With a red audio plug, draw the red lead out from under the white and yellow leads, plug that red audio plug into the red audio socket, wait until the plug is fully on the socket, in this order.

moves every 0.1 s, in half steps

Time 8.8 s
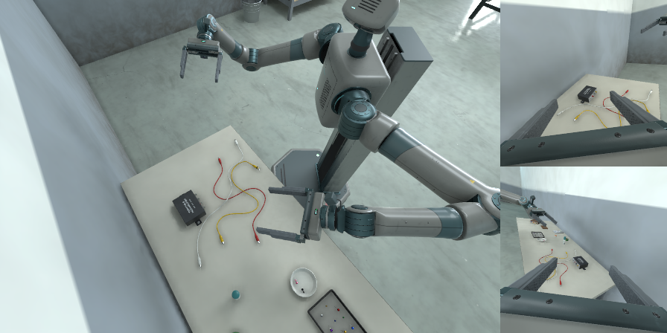C559 R447659449495528404401489503128e500702545 L511674317411537525528504596128e657644307

R502498503 L502498503500500500460
L501502504493506500460
L498512508481514501460
L497524514465524502460
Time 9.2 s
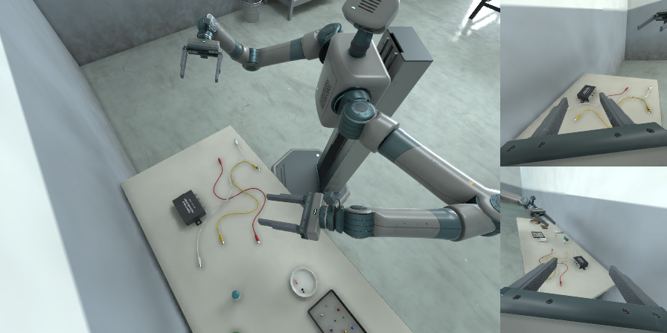C559 R447659450495528404401489503128e500702545 L511675318411538526531507595077e656645307

L495536521452534501460
L494542523442542501487
L493544522438548502500
L495546521436550503500
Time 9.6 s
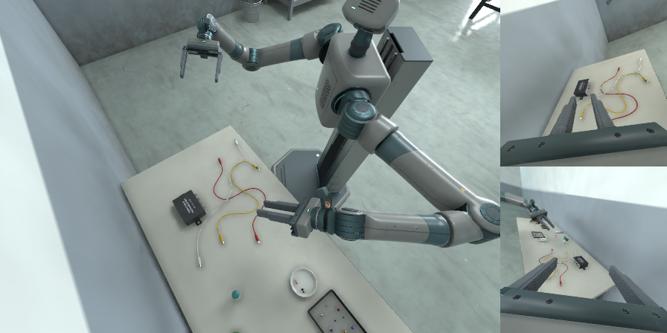C559 R447659450495528404401489503128e500702545 L510683321419548533553539575036e651650303

L496548519437552504500
L498548518437554504500
L499546516439554506500e452516472
L499546513439556506500e450512474
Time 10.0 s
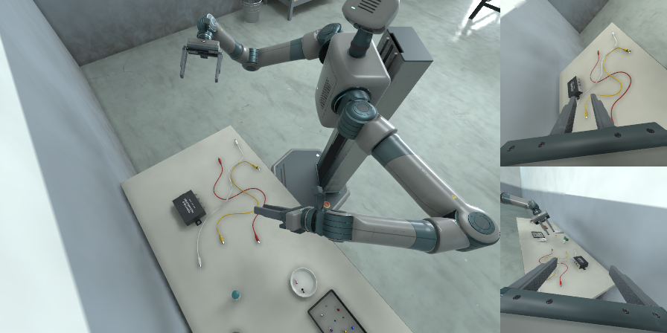C559 R447659450495528404401489503128e500702545 L509692324428559538570562536036e643653298

L501544512441556506500e451510475
L501544509443558505500e449506475
L502542506446560506500
L502542503447562507500
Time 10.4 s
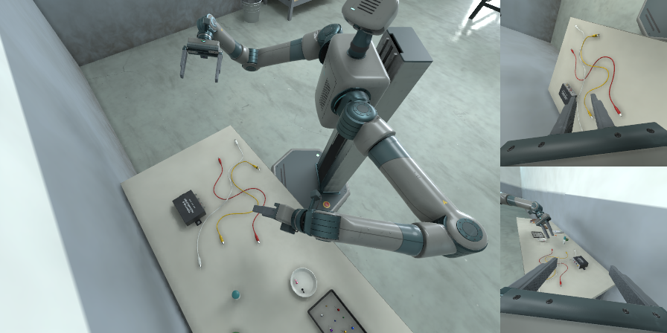C559 R447659450494528404401489503128e500702545 L509700325440569540571569488036e636654295

L504542502449562506500
L506540501449562506500
L504538499450564505500
L503536498453566506500
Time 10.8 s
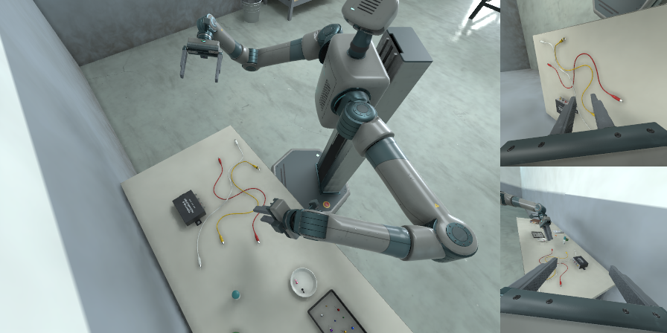C559 R447659450495528404401489503128e500702545 L509706325450578538558563448036e628654292

L501536494455568505500
Re501500497 L502536492455568505500e445504484
L505534489457568505500
L505530489459570504500
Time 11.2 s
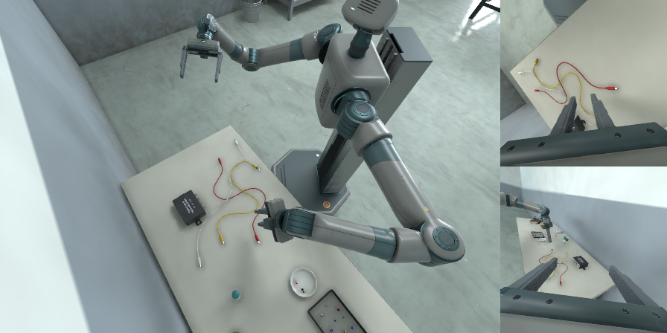C559 R446659450495528404401489503128e500702545 L509713323462586534528546416036e619654289

L504528488461570503500
L503528486460572501500
L502526482461572500500
L502524482464574498500
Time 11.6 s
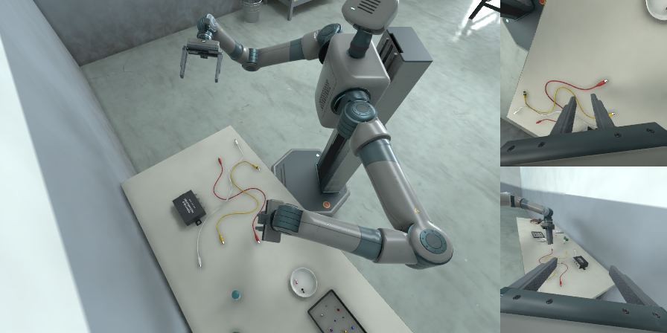C559 R446659450495528404401489503128e500702545 L510719320476594526482522404036e610653287

L501520480466574497500
L500518478468574496500
L500516478468574496500
L499512477471576493500
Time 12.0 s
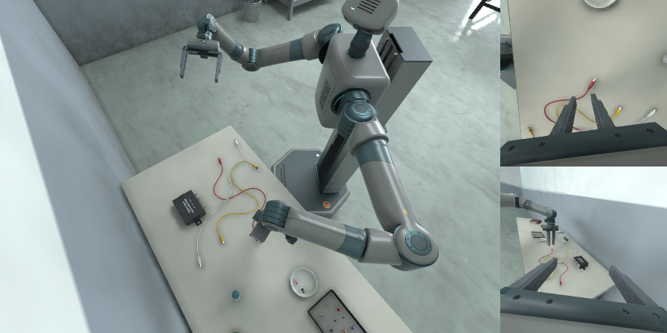C559 R446659450495528404401489503128e500702545 L509722316488598515442505419036e601653286

L499510477473576492500
L497508478474572491500
L497506478476566490500
L495502482480554492500
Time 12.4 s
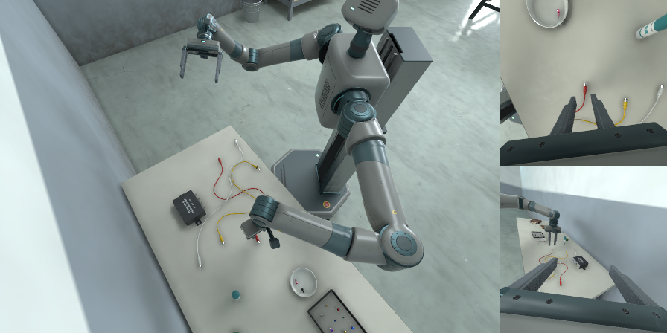C559 R446659450495528404401489503128e500702545 L508724312497600504414500449036e593653285

L498502487485542493500
L500500493489526495500
hold
L500498500497504499500
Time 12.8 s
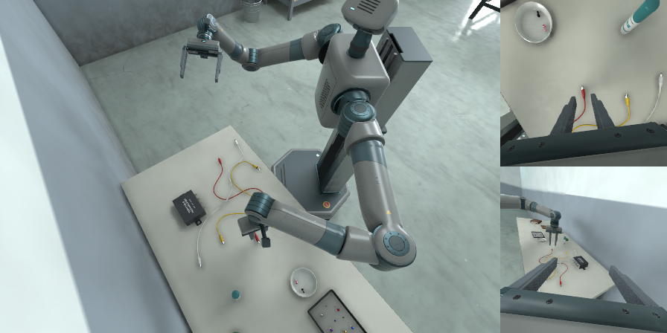C559 R447659450495528404401489503128e500702545 L508724311500600498407500463036e589654286

hold
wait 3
L504496502
L505494504
hold
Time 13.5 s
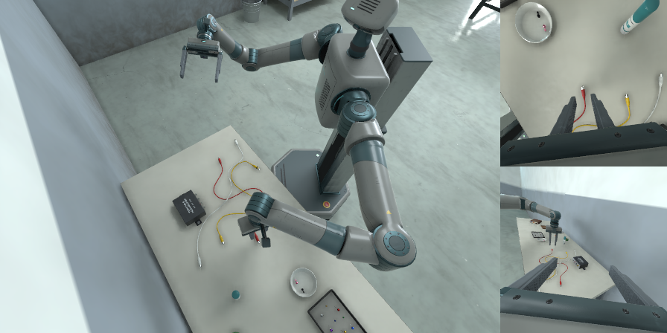C559 R447659450495528404401489503128e500702545 L508724311500600498407500463036e589654286

hold
hold
L501500502500500500490
L501516502
L501534502
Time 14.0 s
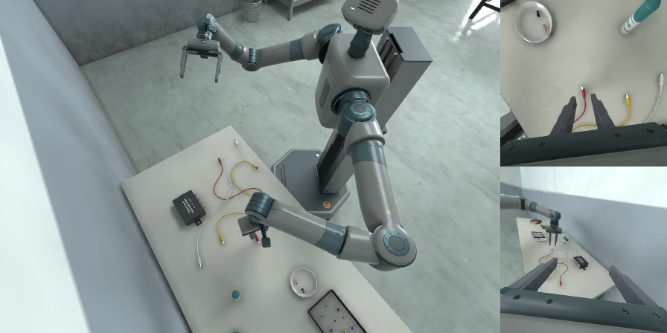C559 R447659450495528404401489503128e500702545 L508726311501600498407500463036e589654285

L503550501
L502554499
L502546499
L501536502
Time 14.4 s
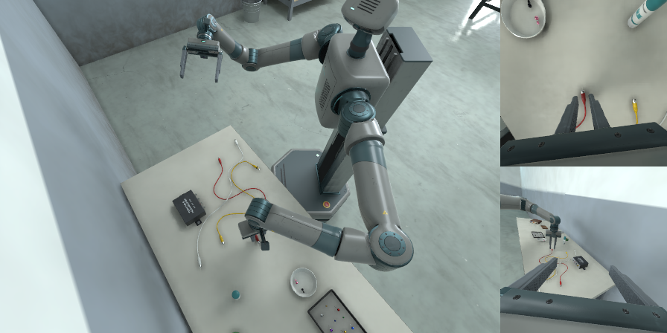C559 R447659450495528404401489503128e500702545 L508735310501600499407500463026e588655286

L501528502
L501524502
L503516501
hold
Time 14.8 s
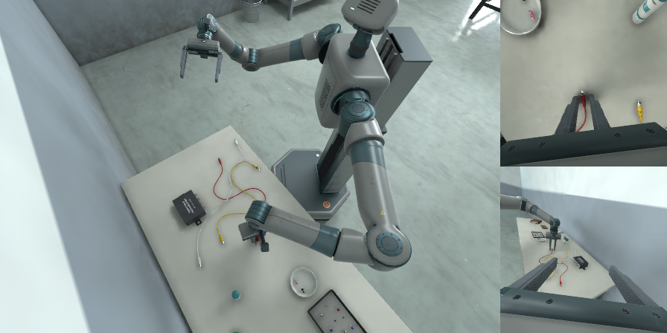C559 R447659450495528404401489503128e500702545 L508739310501600498407500463026e587655286

hold
hold
L502498503500502500474
hold
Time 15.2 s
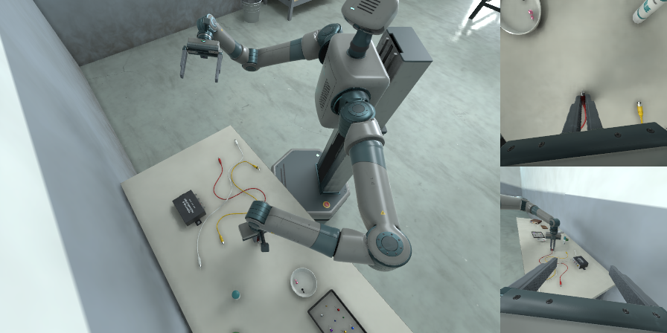C559 R447659450495528404401489503128e500702545 L508739310501600498407500464010e588655286

hold
hold
L501498502
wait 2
L501474502
L507448500497502499500
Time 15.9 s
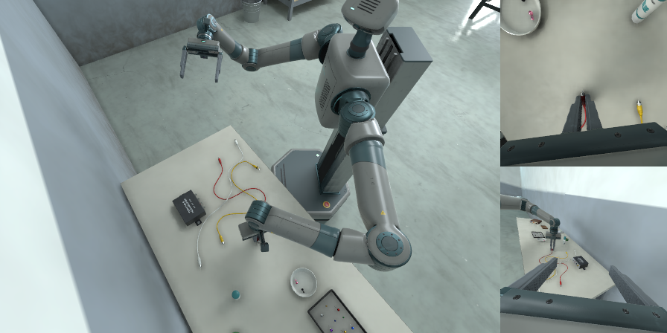C559 R446659450495528404401489503128e500702545 L508737310501600498407500464010e588655286

L525420490490510500500
L548408482480520499500
L566408472472528498500
L575414468469532497500
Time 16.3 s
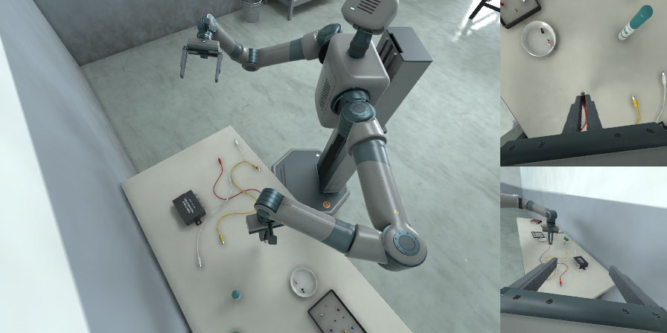C559 R447659450495528404401489502128e500702545 L516723307500599487403496476010e594653285

L578420466468532496500
L578422466468532496500
L578418466468534496500
L580416464466534497500e580494510
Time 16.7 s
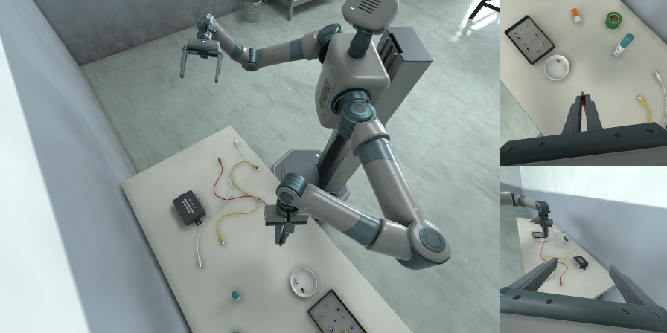C559 R447659450495528404401489503128e500702545 L529709301497595469400495496010e607650287

L585410461469532497500e595490517
L586408460470530499500e607464528
L588404454473528499500e622436543
L586402455474526498500e629410557
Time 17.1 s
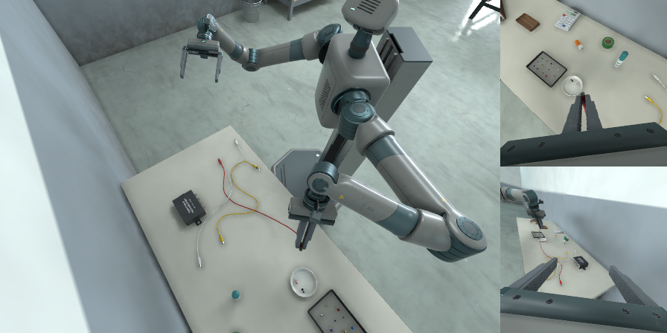C559 R447659449495528404401489502128e500702545 L544693293490588454401497515010e626645291

L585400454477522499500e633412569
L582400453481520501500e624440575
L580400450486516500500e619472571
L580402450489514502500
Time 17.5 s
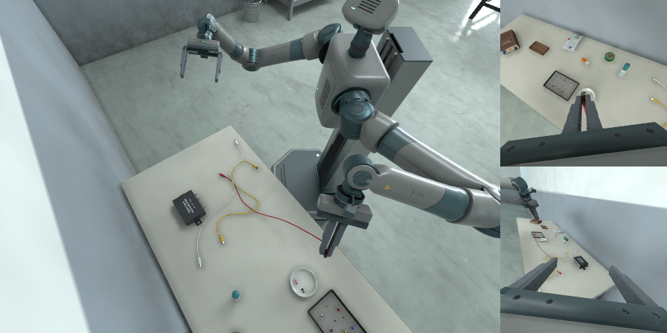C559 R447659450495528404401489503128e500702545 L557677285484583446404499527010e648634303

L580402447491512501500
L579402448491510501500e572518552
L580400450491508501500e559524544
L580402450492508503500e549524539
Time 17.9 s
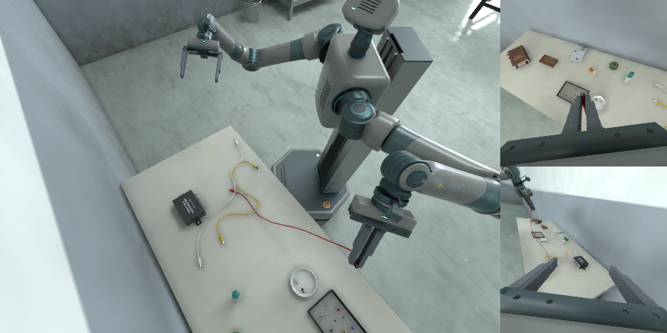C559 R447659450495528404401489503128e500702545 L571660276480580444406500533010e662636314

L579402448492508503500
L577404449492508503500
L571412456491506501500
L563422461494506502500
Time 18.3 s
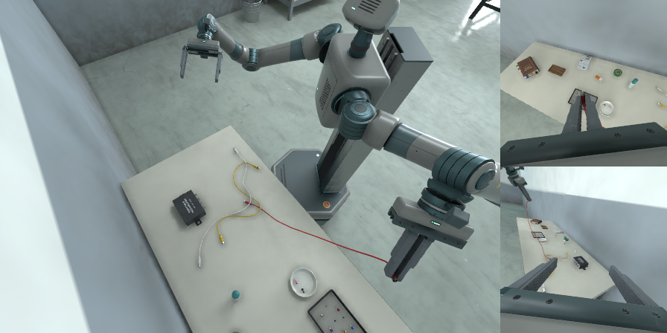C559 R447659450495528404401489502128e500702545 L583644267476578442407499538010e670637321

L552438469496504501500
L537454477496504501500
L521474488
hold
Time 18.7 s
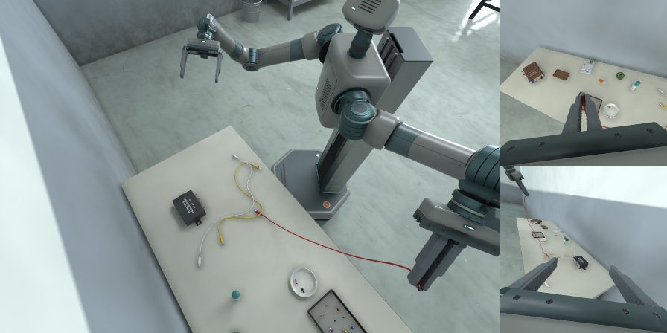C559 R447659450495528404401489503128e500702545 L589637263474577441408500540010e672636323

hold
hold
hold
L504498502
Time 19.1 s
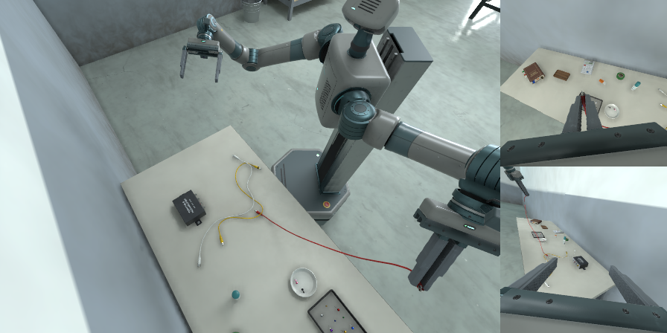C559 R447659450495528404401489503128e500702545 L589637263475576441408500540010e672635323

hold
hold
hold
hold
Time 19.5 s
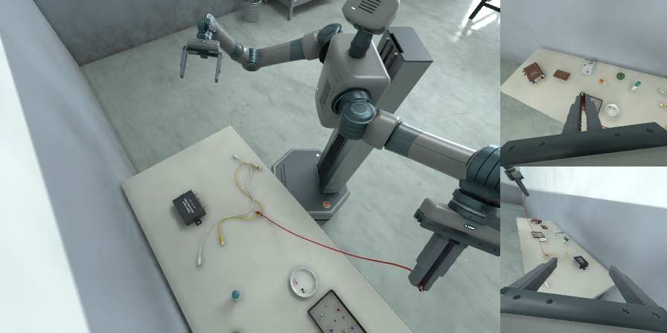C559 R447659450495528404401489503128e500702545 L589637263475576441408500540010e672636323

hold
hold
hold
hold
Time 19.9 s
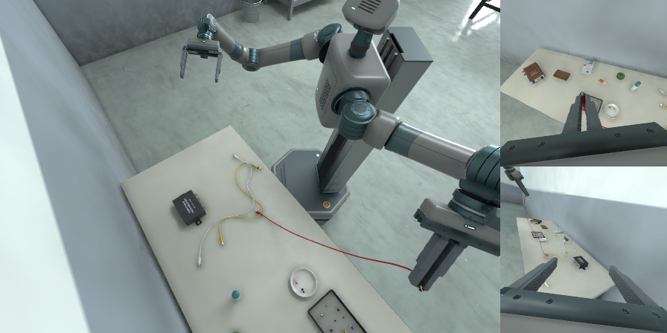C559 R447659450495528404401489503128e500702545 L589637263475576441408500540010e672636323

hold
L501476497
L500454493498500501500
L501434487497500502500e479466488
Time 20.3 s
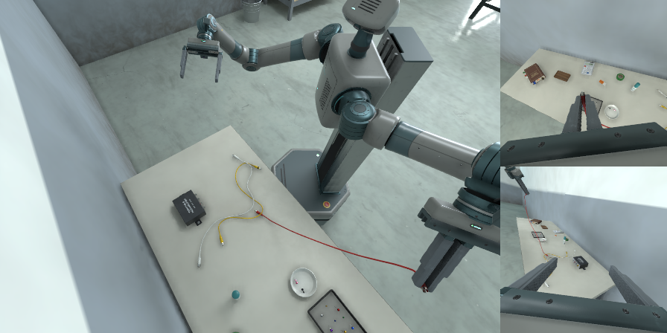C559 R447659450495528404401489503128e500702545 L589633262474576441408500540010e671633323

L500426486495500503500
L500424486495500503500
L500424486494498502500
L501432487
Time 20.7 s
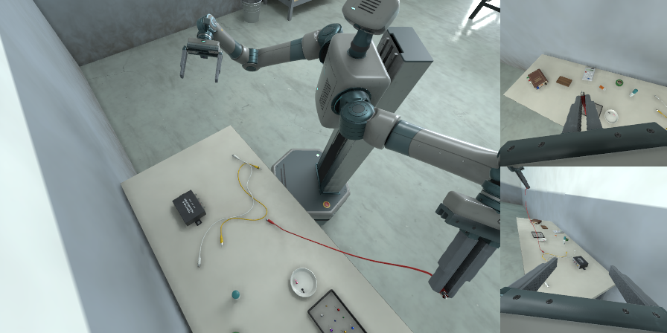C559 R447659449495528404401489503128e500702545 L589620259474574439408500539010e668627321

L502444489496500501500
L503464493497500502500
hold
hold
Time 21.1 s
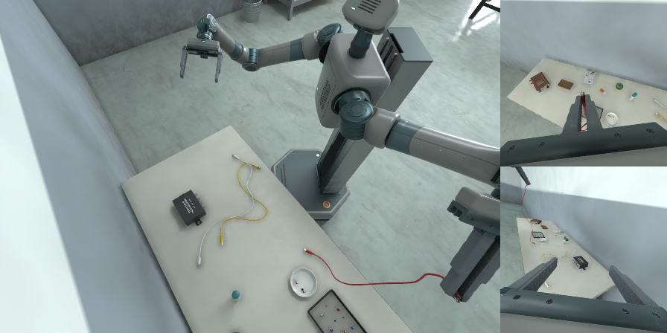C559 R447659450495528404401489503128e500702545 L589615258473573437408500539010e666622321

hold
hold
hold
hold
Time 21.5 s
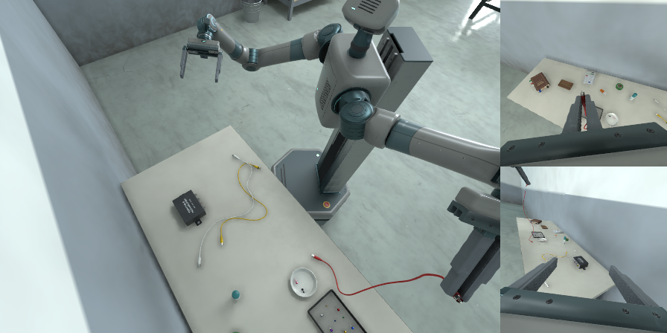C559 R447659450495528404401489503128e500702545 L589615258473573437408499539010e666622321

hold
hold
hold
hold
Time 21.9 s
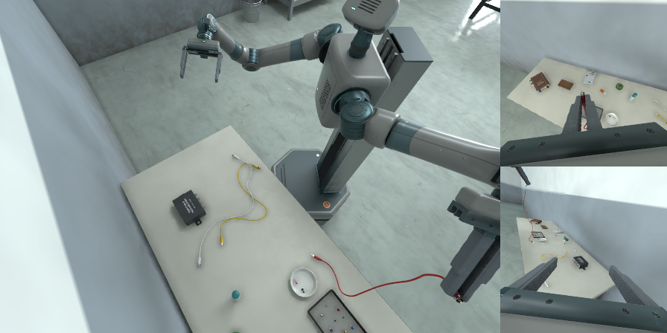C559 R447659450495528404401489503128e500702545 L589615258473573437408499539010e666622321

hold
hold
R510510493504496502460
R519526482511490505460
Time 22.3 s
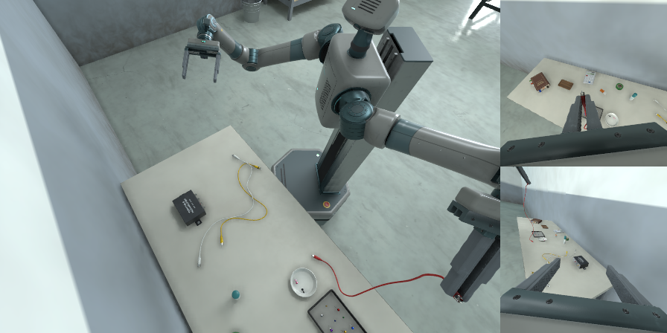C559 R447660449495529404401489501098e500702545 L589615258473573437408499539010e666622321

R531546467519482506460
R538560457526476509460
R544572451530472511460
R548576450531470513484
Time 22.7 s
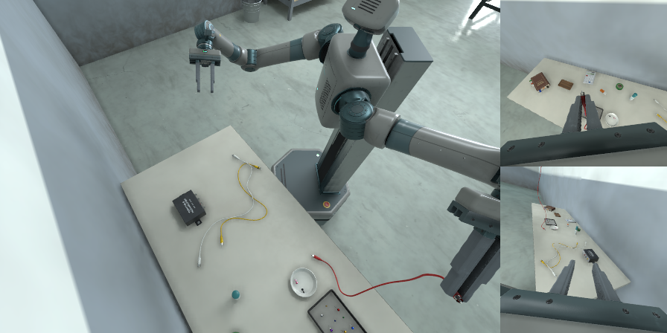C559 R452669442505540409402485488043e498701541 L589615258473573437408500539010e666622321

R550578449533468513500
R550578449533468513500
R548578450533470513500
R548578450532470512500e482486442
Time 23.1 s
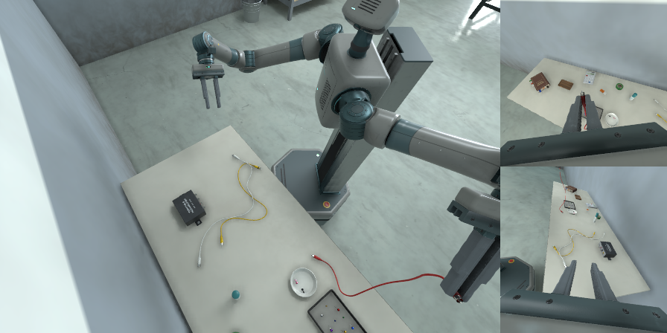C559 R460683433517558420407482467036e494698534 L589615258473573437408500539010e666622321

R546578451532470512500
R548576450532468512500
R545576449533470513500
R546576451533470513500
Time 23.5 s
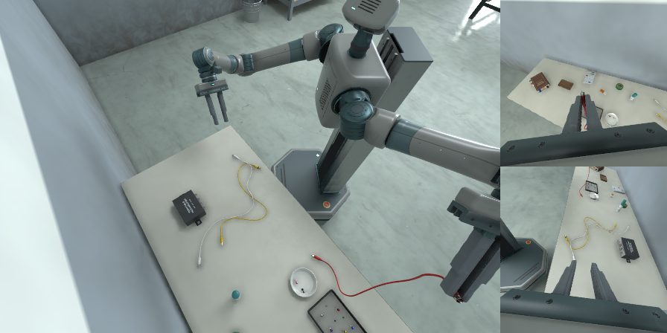C559 R468697424526573437417484447036e492695524 L589615258473573437408500539010e666622321

R545576452533470513500e481464440
R543574453533470513500e481458438
R541574454533470513500e486462430
R540572456531470513500e488462426
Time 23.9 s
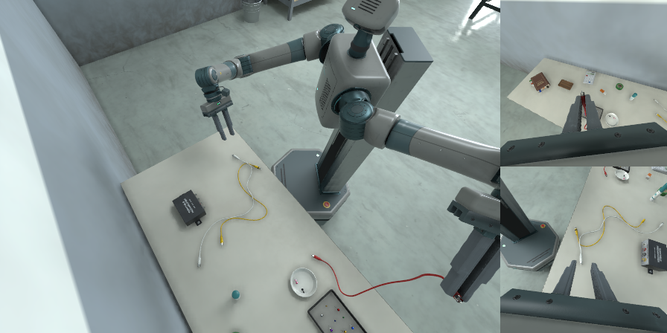C559 R476712414529587461431491429036e489689513 L589615258473573437408500539010e666622321

R538564459528472512500e490458432
R531554464524476510500e493462437
R525540473517482507500
R517530483513488505500
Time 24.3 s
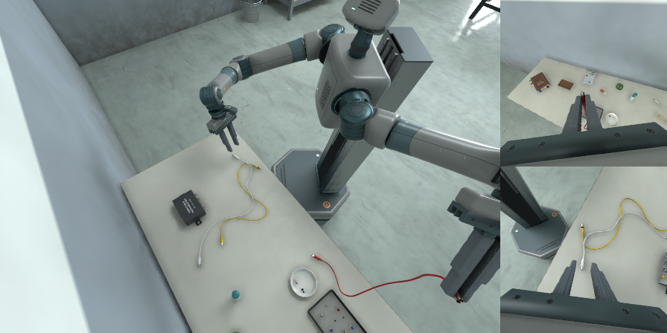C559 R481721408529593477441498419036e487683502 L589615257473573437408499539010e666622321

R512516492
hold
hold
hold
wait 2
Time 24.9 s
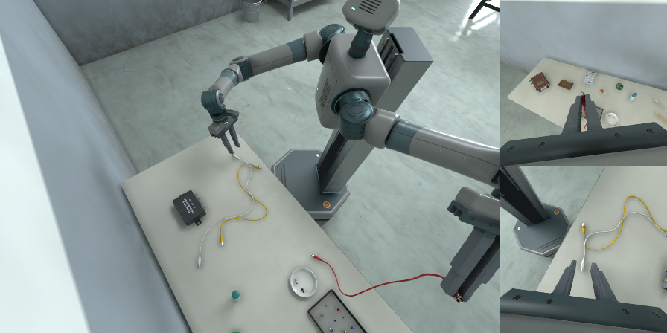C559 R482723407528594480443500418036e488683499 L589615258473573437408499539010e666622321

hold
R504496502
hold
hold
hold
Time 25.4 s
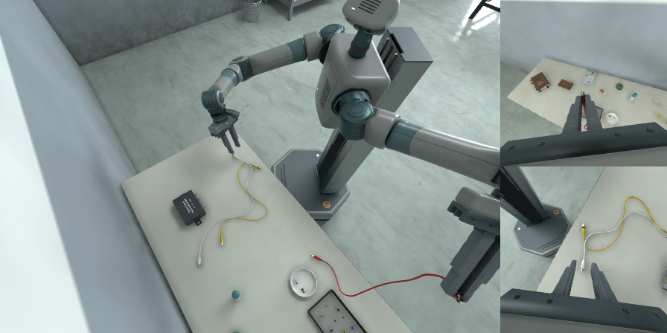C559 R482723407528594480443500418036e488683499 L589615258473573437408499539010e666622321

R503516501500500500490
R504536499
R508552497
R508554497500498500500
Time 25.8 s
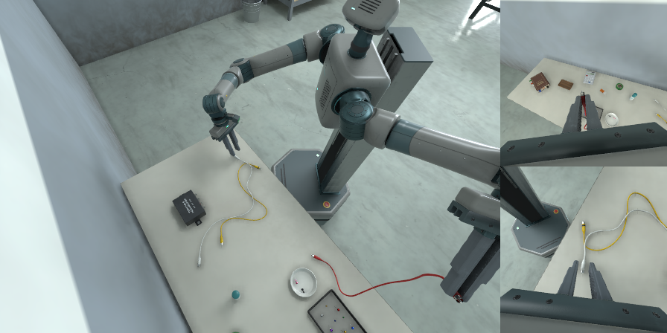C559 R483728407528594480443500418026e488686499 L589615258473573437408499539010e666622321

R506546498
R506538498
R504530499
R503526501
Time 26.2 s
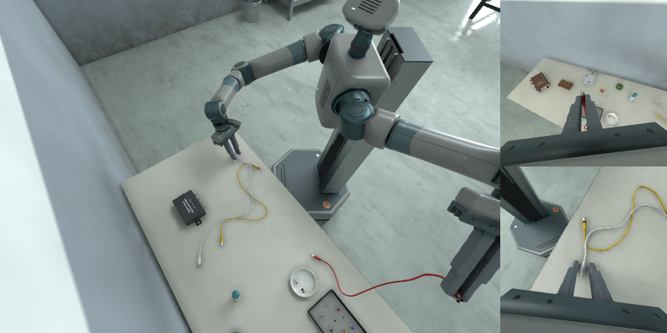C559 R484736406528594481444500417026e490689499 L589615258473573437408499539010e666622321

R501516502
hold
hold
R501498502500500500474
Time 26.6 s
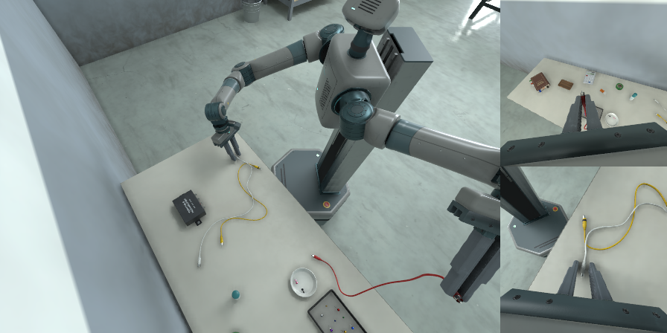C559 R483738406528594481444500417026e490691499 L589615258473573437408499539010e666622321

hold
hold
hold
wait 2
R497476509501502502500
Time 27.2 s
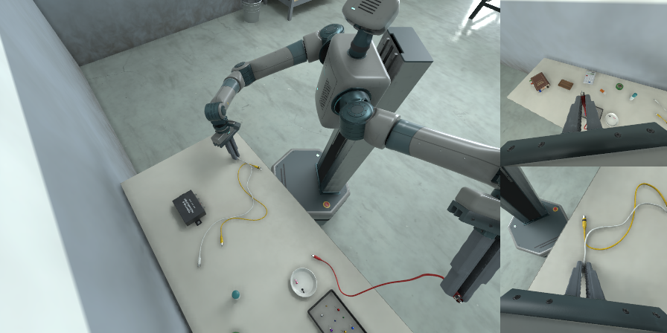C559 R483737406528594481444500417010e490690499 L589615258473573437408499539010e666622321

R489458520500508500500
R483452539498520501500
R480462555500534500500
R478476566500542500500
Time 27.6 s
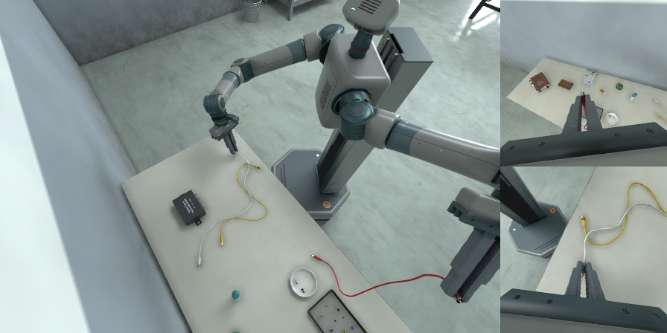C559 R481731411526594478436500424010e489688505 L589615257473573437408499539010e666622321

R477486569500546500500e504518580
R479492568499548498500
R482496569500548500500
R487502565500542500500
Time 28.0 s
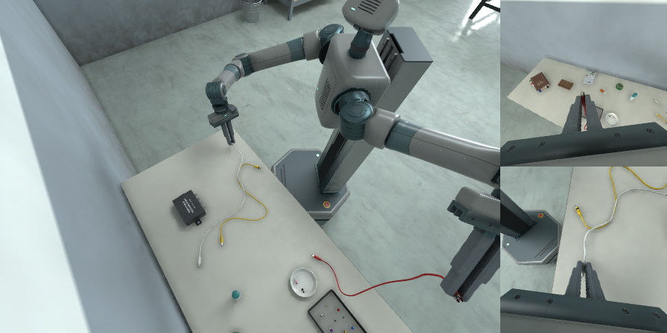C559 R477729423519594471417500445010e490691519 L589615258473573437408499539010e666622321

R495510559500536500500
R509522545500524500500
R522532531
R522536519
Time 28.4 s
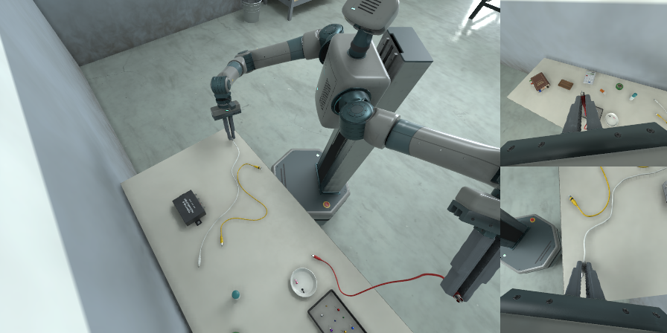C559 R477732430513594469409499459010e492695530 L589615258473573437408499539010e666622321

R517534510
R511522505
hold
hold
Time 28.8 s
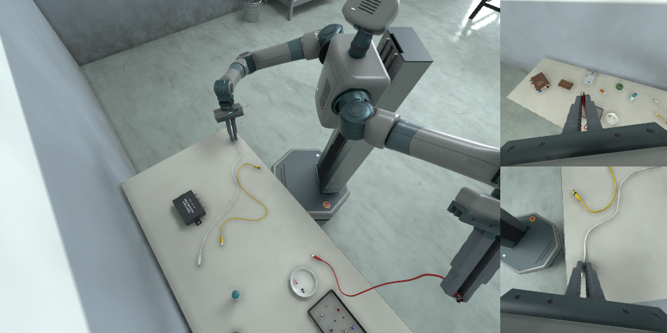C559 R479737432513594469409500460010e494698531 L589615258473573437408499539010e666622321

hold
R501498502500500500510
hold
hold
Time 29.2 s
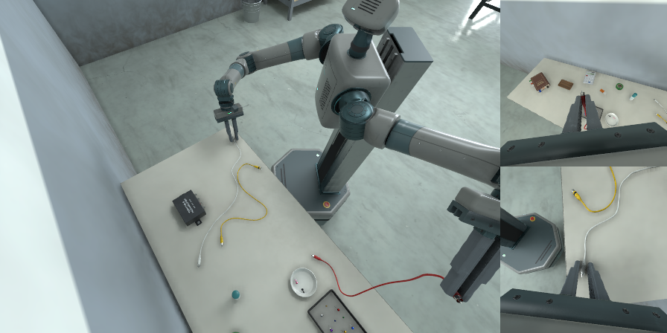C559 R479737432513594469409500460020e494698531 L589615258473573437408499539010e666622321

hold
R501496502
R501482504
R501464509500500500540
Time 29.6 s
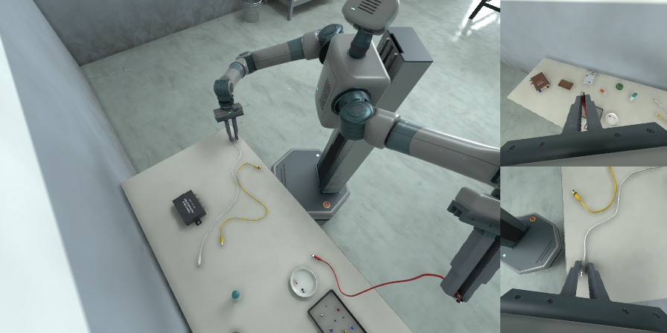C559 R479737432514594469409500460020e494698531 L589615258473573437408499539010e666622321

R501450516
R504444524500502500500
R505436535500504500500
R506426547500506500500
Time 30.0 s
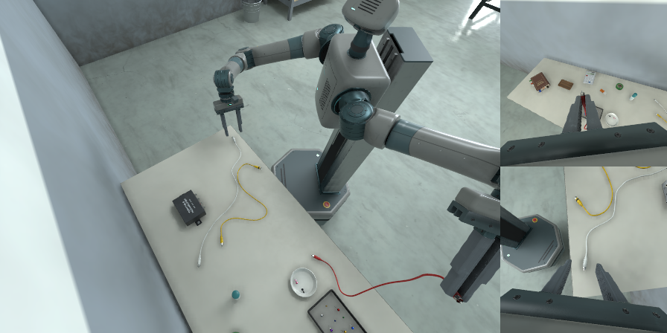C559 R479728436513594469408499460060e492693534 L589615258473573437408499539010e666622321

R505416557500508500500
R505412564499508498500
R505416560499506498500
R506426554500506500500e497438548
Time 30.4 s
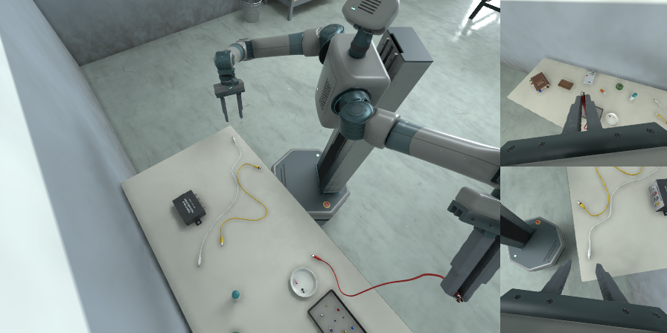C559 R480712447511594468406499465060e492685542 L589615258473573437408499539010e666622321

R505442543500504500500e498440543
R504456531502504499500
R504474519
hold
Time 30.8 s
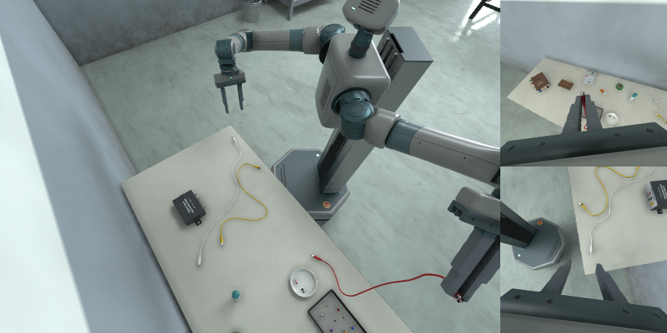C559 R480705451511594468406500467060e491677548 L589615258473573437408499539010e666622321

hold
hold
hold
L485500517502502499500
L462506533502504499500
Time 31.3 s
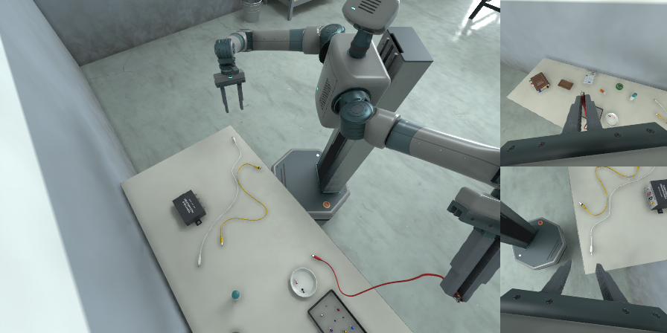C559 R480705452511594468406500467060e491677548 L589615258473573437408499539010e666622321

L434512555503508498500
L412516570503510498500
L399520582505510497500
L394522585506510498500
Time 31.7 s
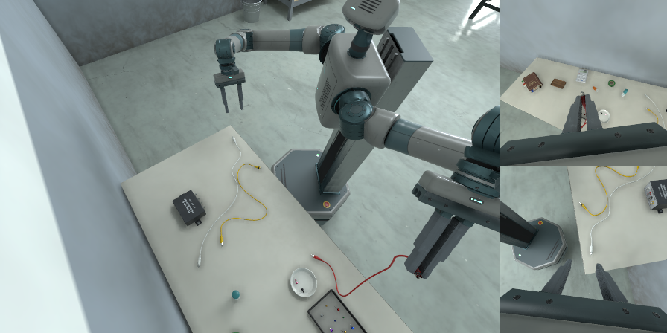C559 R480705452511594468406500467060e491677548 L574617268472575440410501543010e661618318

L390524588506512498500
L392524587506512498500
L392526587506514498500
L392530587508512497500
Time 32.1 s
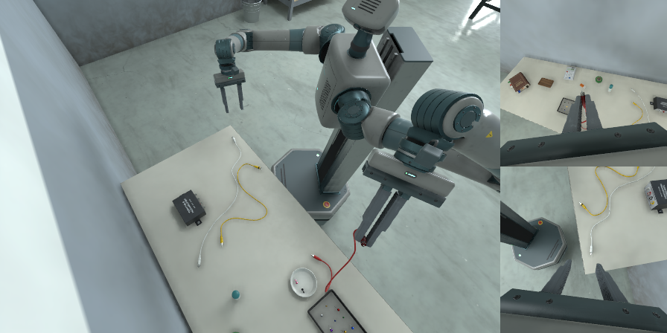C559 R480705452511594468406500467060e491677548 L556622283470577444413501549010e651610314

L392534587508514497500
L394540585508512497500
L394544583508514497500
L396548581509514496500
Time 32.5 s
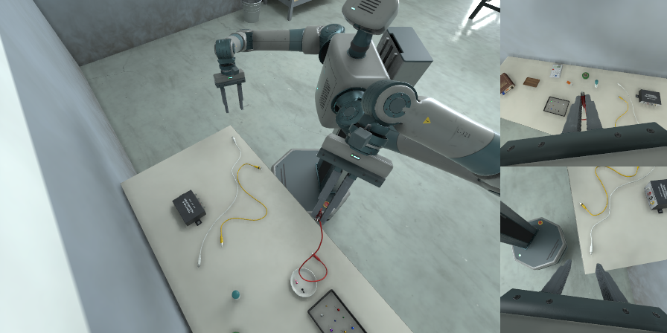C559 R480705452511594468406500467060e491677548 L537629297468580449416501555010e636602310

L396554581509514496500
L397558580511512495500
L399562579510512493500
L401564578510514493500
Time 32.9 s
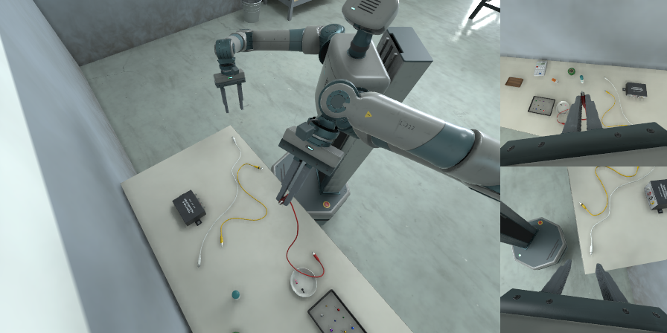C559 R480705452511594468406500467060e491677548 L519639310468584456420502560010e618594308

L402570577511514495500
L405574573511514495500
L408578571513512494500
L408580568512512492500
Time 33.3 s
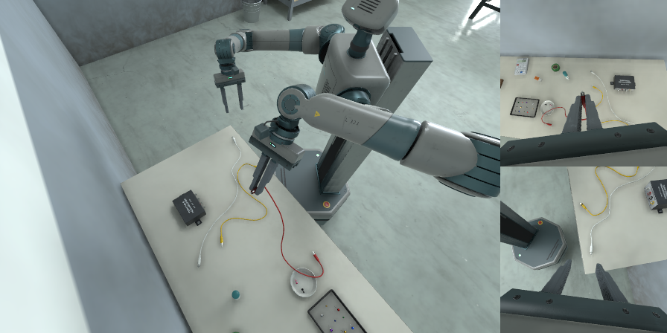C559 R480705452511594468406500467060e491677548 L504650321469587462424502565010e598588308

L411584568513512491500
L414590566513514491500
L418596561515512490500
L422600559515512490500
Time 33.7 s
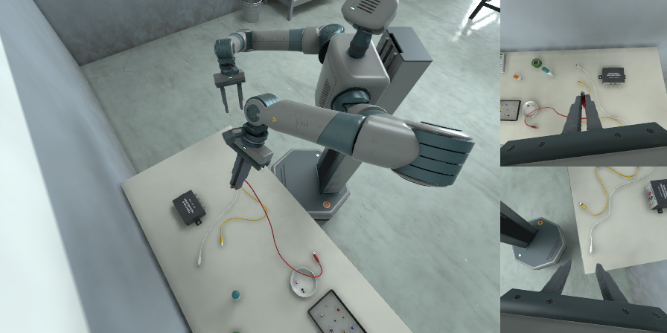C559 R480705452511594468406500467060e491677548 L487667334474592471430502571010e577585311

L427604556515510487500
L431610552515510487500
L438614548517510486500
L443620541519510485500
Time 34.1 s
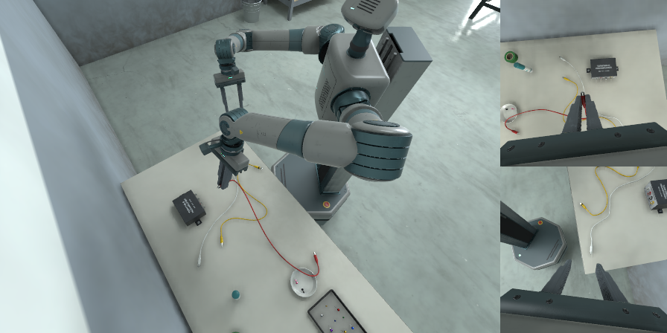C559 R480705452511594468406500467060e491676548 L475686342481596481434502575010e556589315

L450622537517510483500
L453624535517508483500
L455620533517508483500
L460614530516506484500
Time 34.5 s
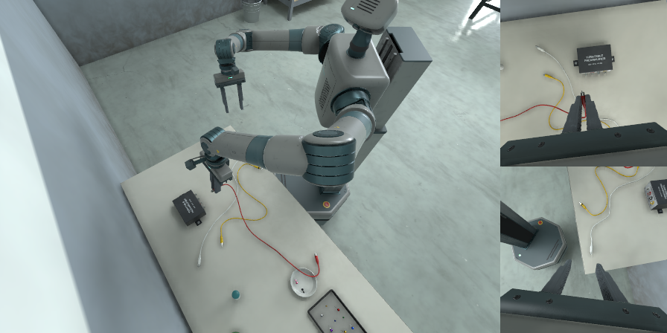C559 R480705452511594468406500467060e491676548 L468705348490599490437501578010e538600317

L465598524513506486500
L472580519510504490500
L477562513509504492500
L482550510e457540515
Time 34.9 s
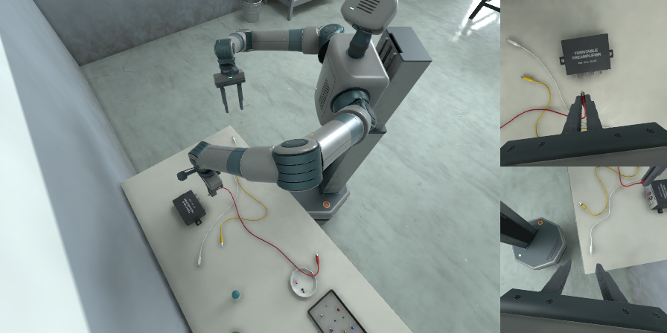C559 R480705452511594468406500467060e491676548 L461723352499600499440501580010e527611319

L483546504505502497500e464534515
L484544501
L486542497
L489538495500500500500
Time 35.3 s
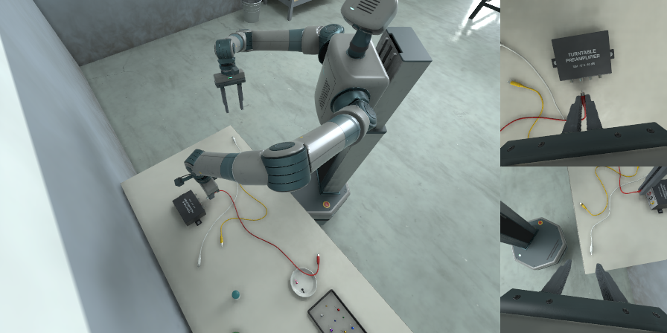C559 R480705452511594468406500467060e491677548 L458732352501600501441500580010e522616321

L492524496
L498512497
hold
hold
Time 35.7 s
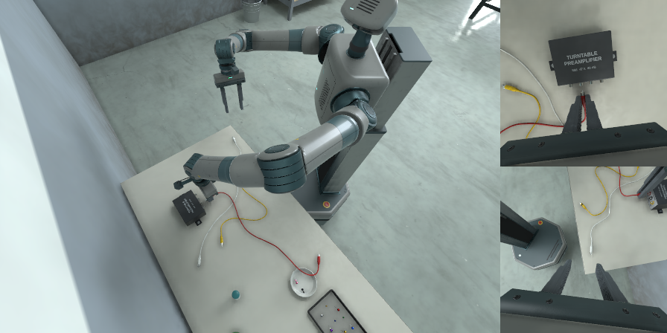C559 R480705452511594468406500467060e491677548 L457735351501600501440500580010e520618322

hold
L495496496499500503500
L488496494498500504500
L486496490
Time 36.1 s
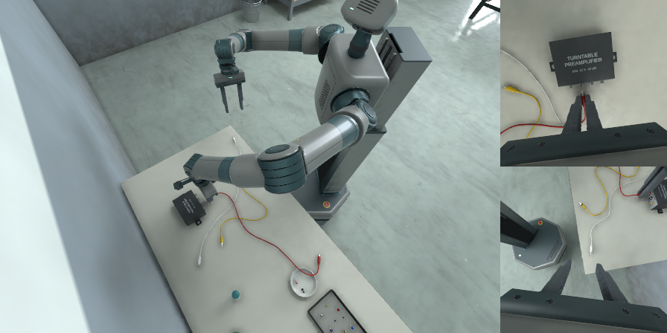C559 R480705452511594468406500467060e491677548 L456735351500600501440500580010e520618321

L486498490
L487498492
L487498492
L486496490
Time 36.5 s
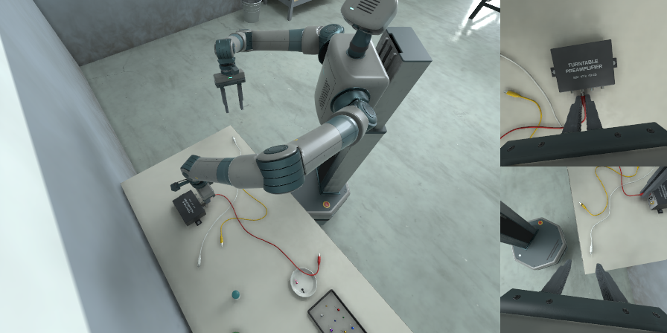C559 R480705452511594468406500467060e491677548 L454735349500600500440500580010e520619322

L485496489
L481496486
L480496485
L481496486
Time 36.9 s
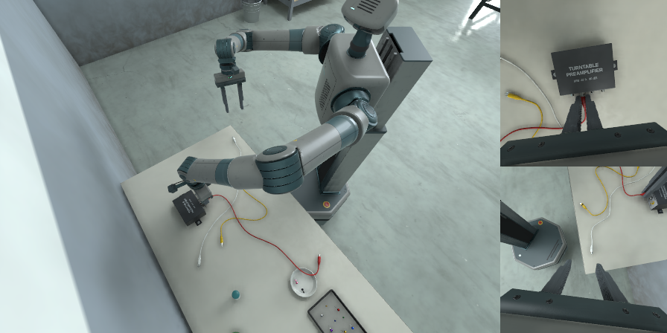C559 R481705452511594468406500467060e491677548 L452735348501600501441500580010e519621322

hold
L495498496
L504496502
R503498501 L509496506
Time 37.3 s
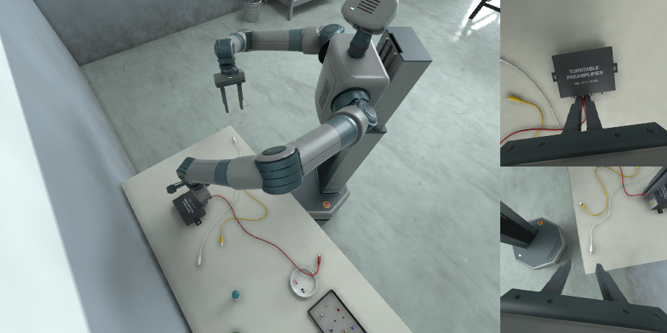C559 R480705452511594468406500467060e491677548 L452735347500600500440500580009e519621322

L510496508
L511496509
hold
hold
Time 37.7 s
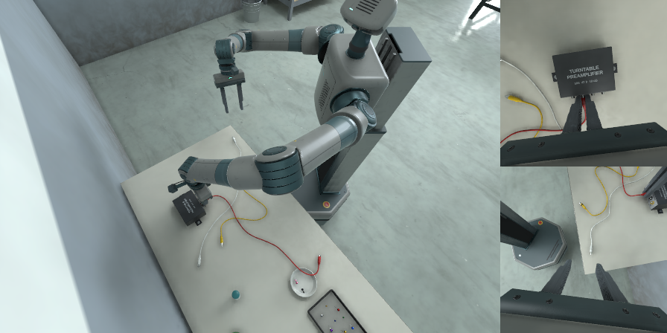C559 R480705451511594468406500467060e491677548 L452735347499600499440500580009e519620322

R502498503
hold
L510496508
L505496504
L500496500
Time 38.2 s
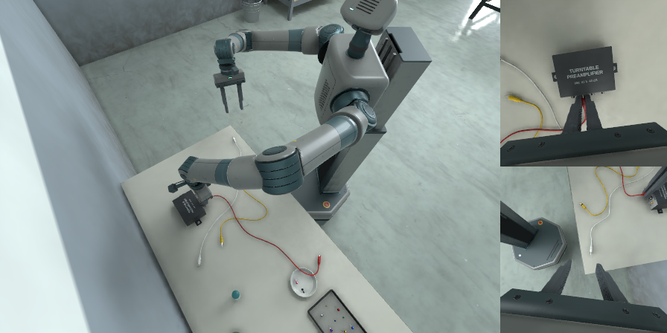C559 R480705451511594468406500467060e491677548 L452735347499600499440500580009e519620322

L495496496
L490496492
R501498502 L486496490
L481496486
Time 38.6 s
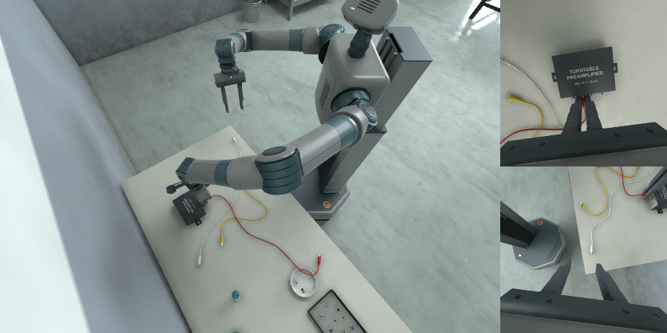C559 R481705452511594468406500467060e491677548 L451735347501600501441500580009e519621322

hold
hold
L491496494
L499496498
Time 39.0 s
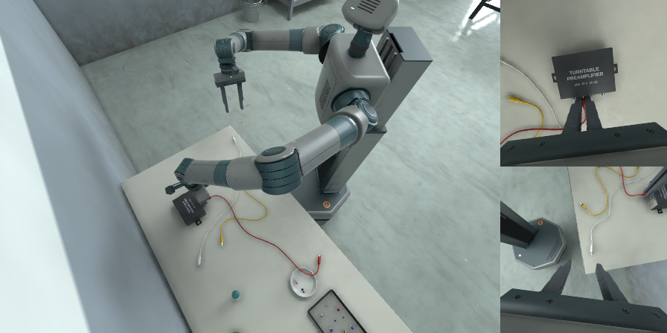C559 R480705452511594468406500467060e491677548 L451735347502600501441500580009e518622322

L504496502
R503498501 L507496507
hold
hold
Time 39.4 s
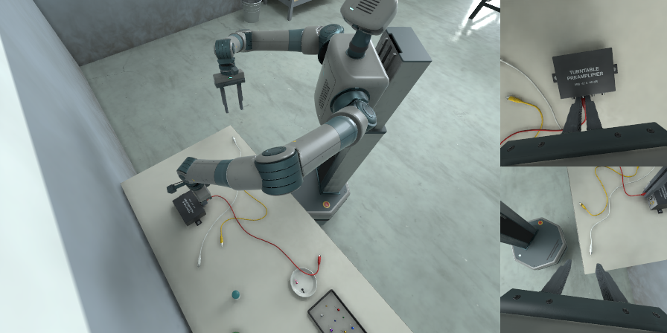C559 R480705451511594468406500467060e491677548 L451735347499600500440500580009e519620322

hold
R504498502 L506496505
R505498504 L509496506
hold
R502498503
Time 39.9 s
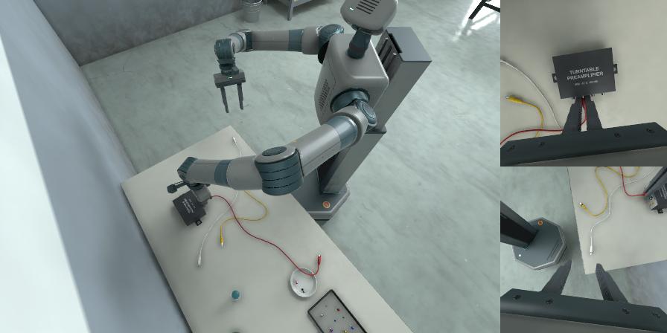C559 R480705451511594468406500467060e491677548 L451735347499600500440500580009e519620322

L507496507502500499510
L507496507501500497507
L506494505
L509480506
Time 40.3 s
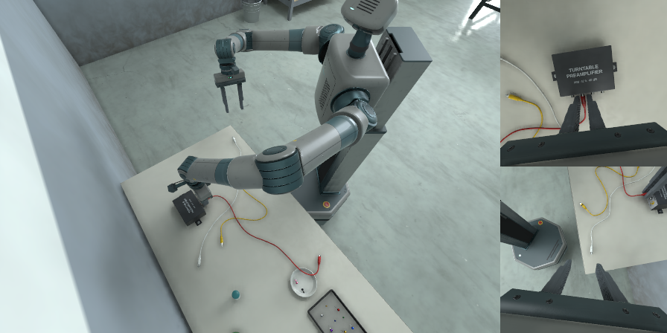C559 R480705452511594468406500467060e491676548 L452735348500600500441500580016e519620322

L512466506500500500540
L515454511501500502540
L519446514500500500540
R504498502 L528432520500500500515
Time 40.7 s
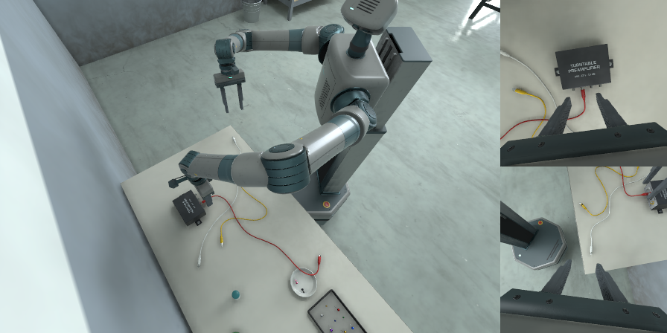C559 R480705451511594468406500467060e491677548 L454727349499600500440500580070e522616321

L531418524e527450501
L535410527e533446502
L535412527
L530426523
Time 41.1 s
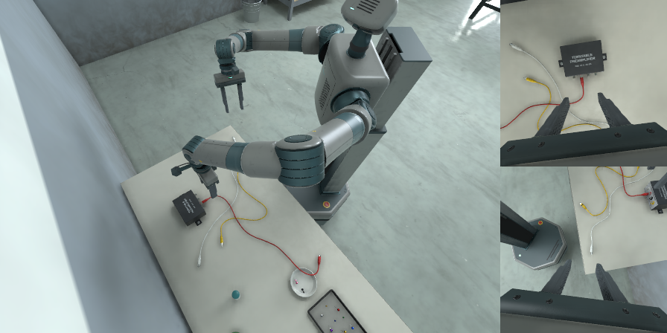C559 R481705452511594468406500467060e491677548 L460713353499600500440500580070e528607320

L523444516
L514466510
hold
hold
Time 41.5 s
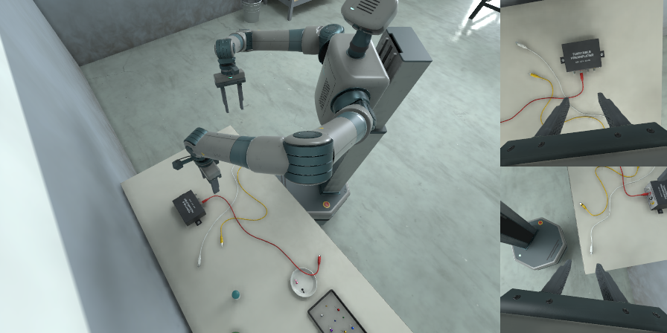C559 R480705452511594468406500467060e491677548 L462707355499600500440500580070e532603320

hold
hold
hold
hold
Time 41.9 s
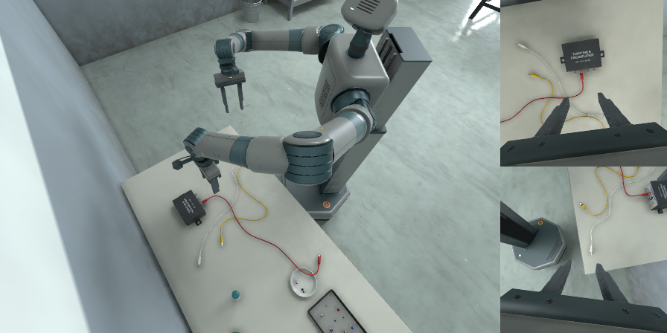C559 R480705452511594468406500467060e491677548 L462707355500600500440500580070e532603320

hold
hold
hold
hold
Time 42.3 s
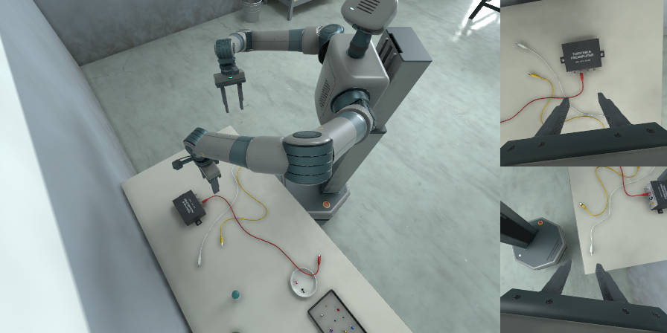C559 R480705452511594468406500467060e491677548 L462707355500600500440500580070e532604320

hold
hold
hold
hold
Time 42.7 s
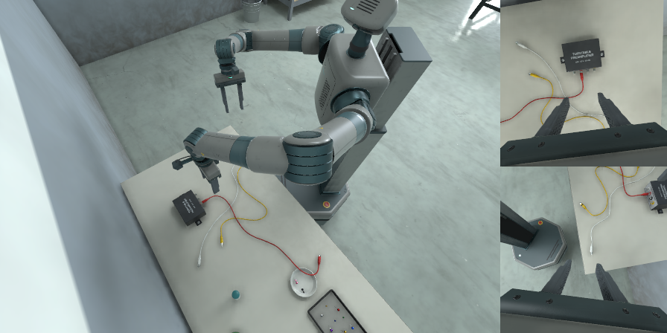C559 R480705452511594468406500467060e491677548 L462707355500600500440500580070e532604320

done
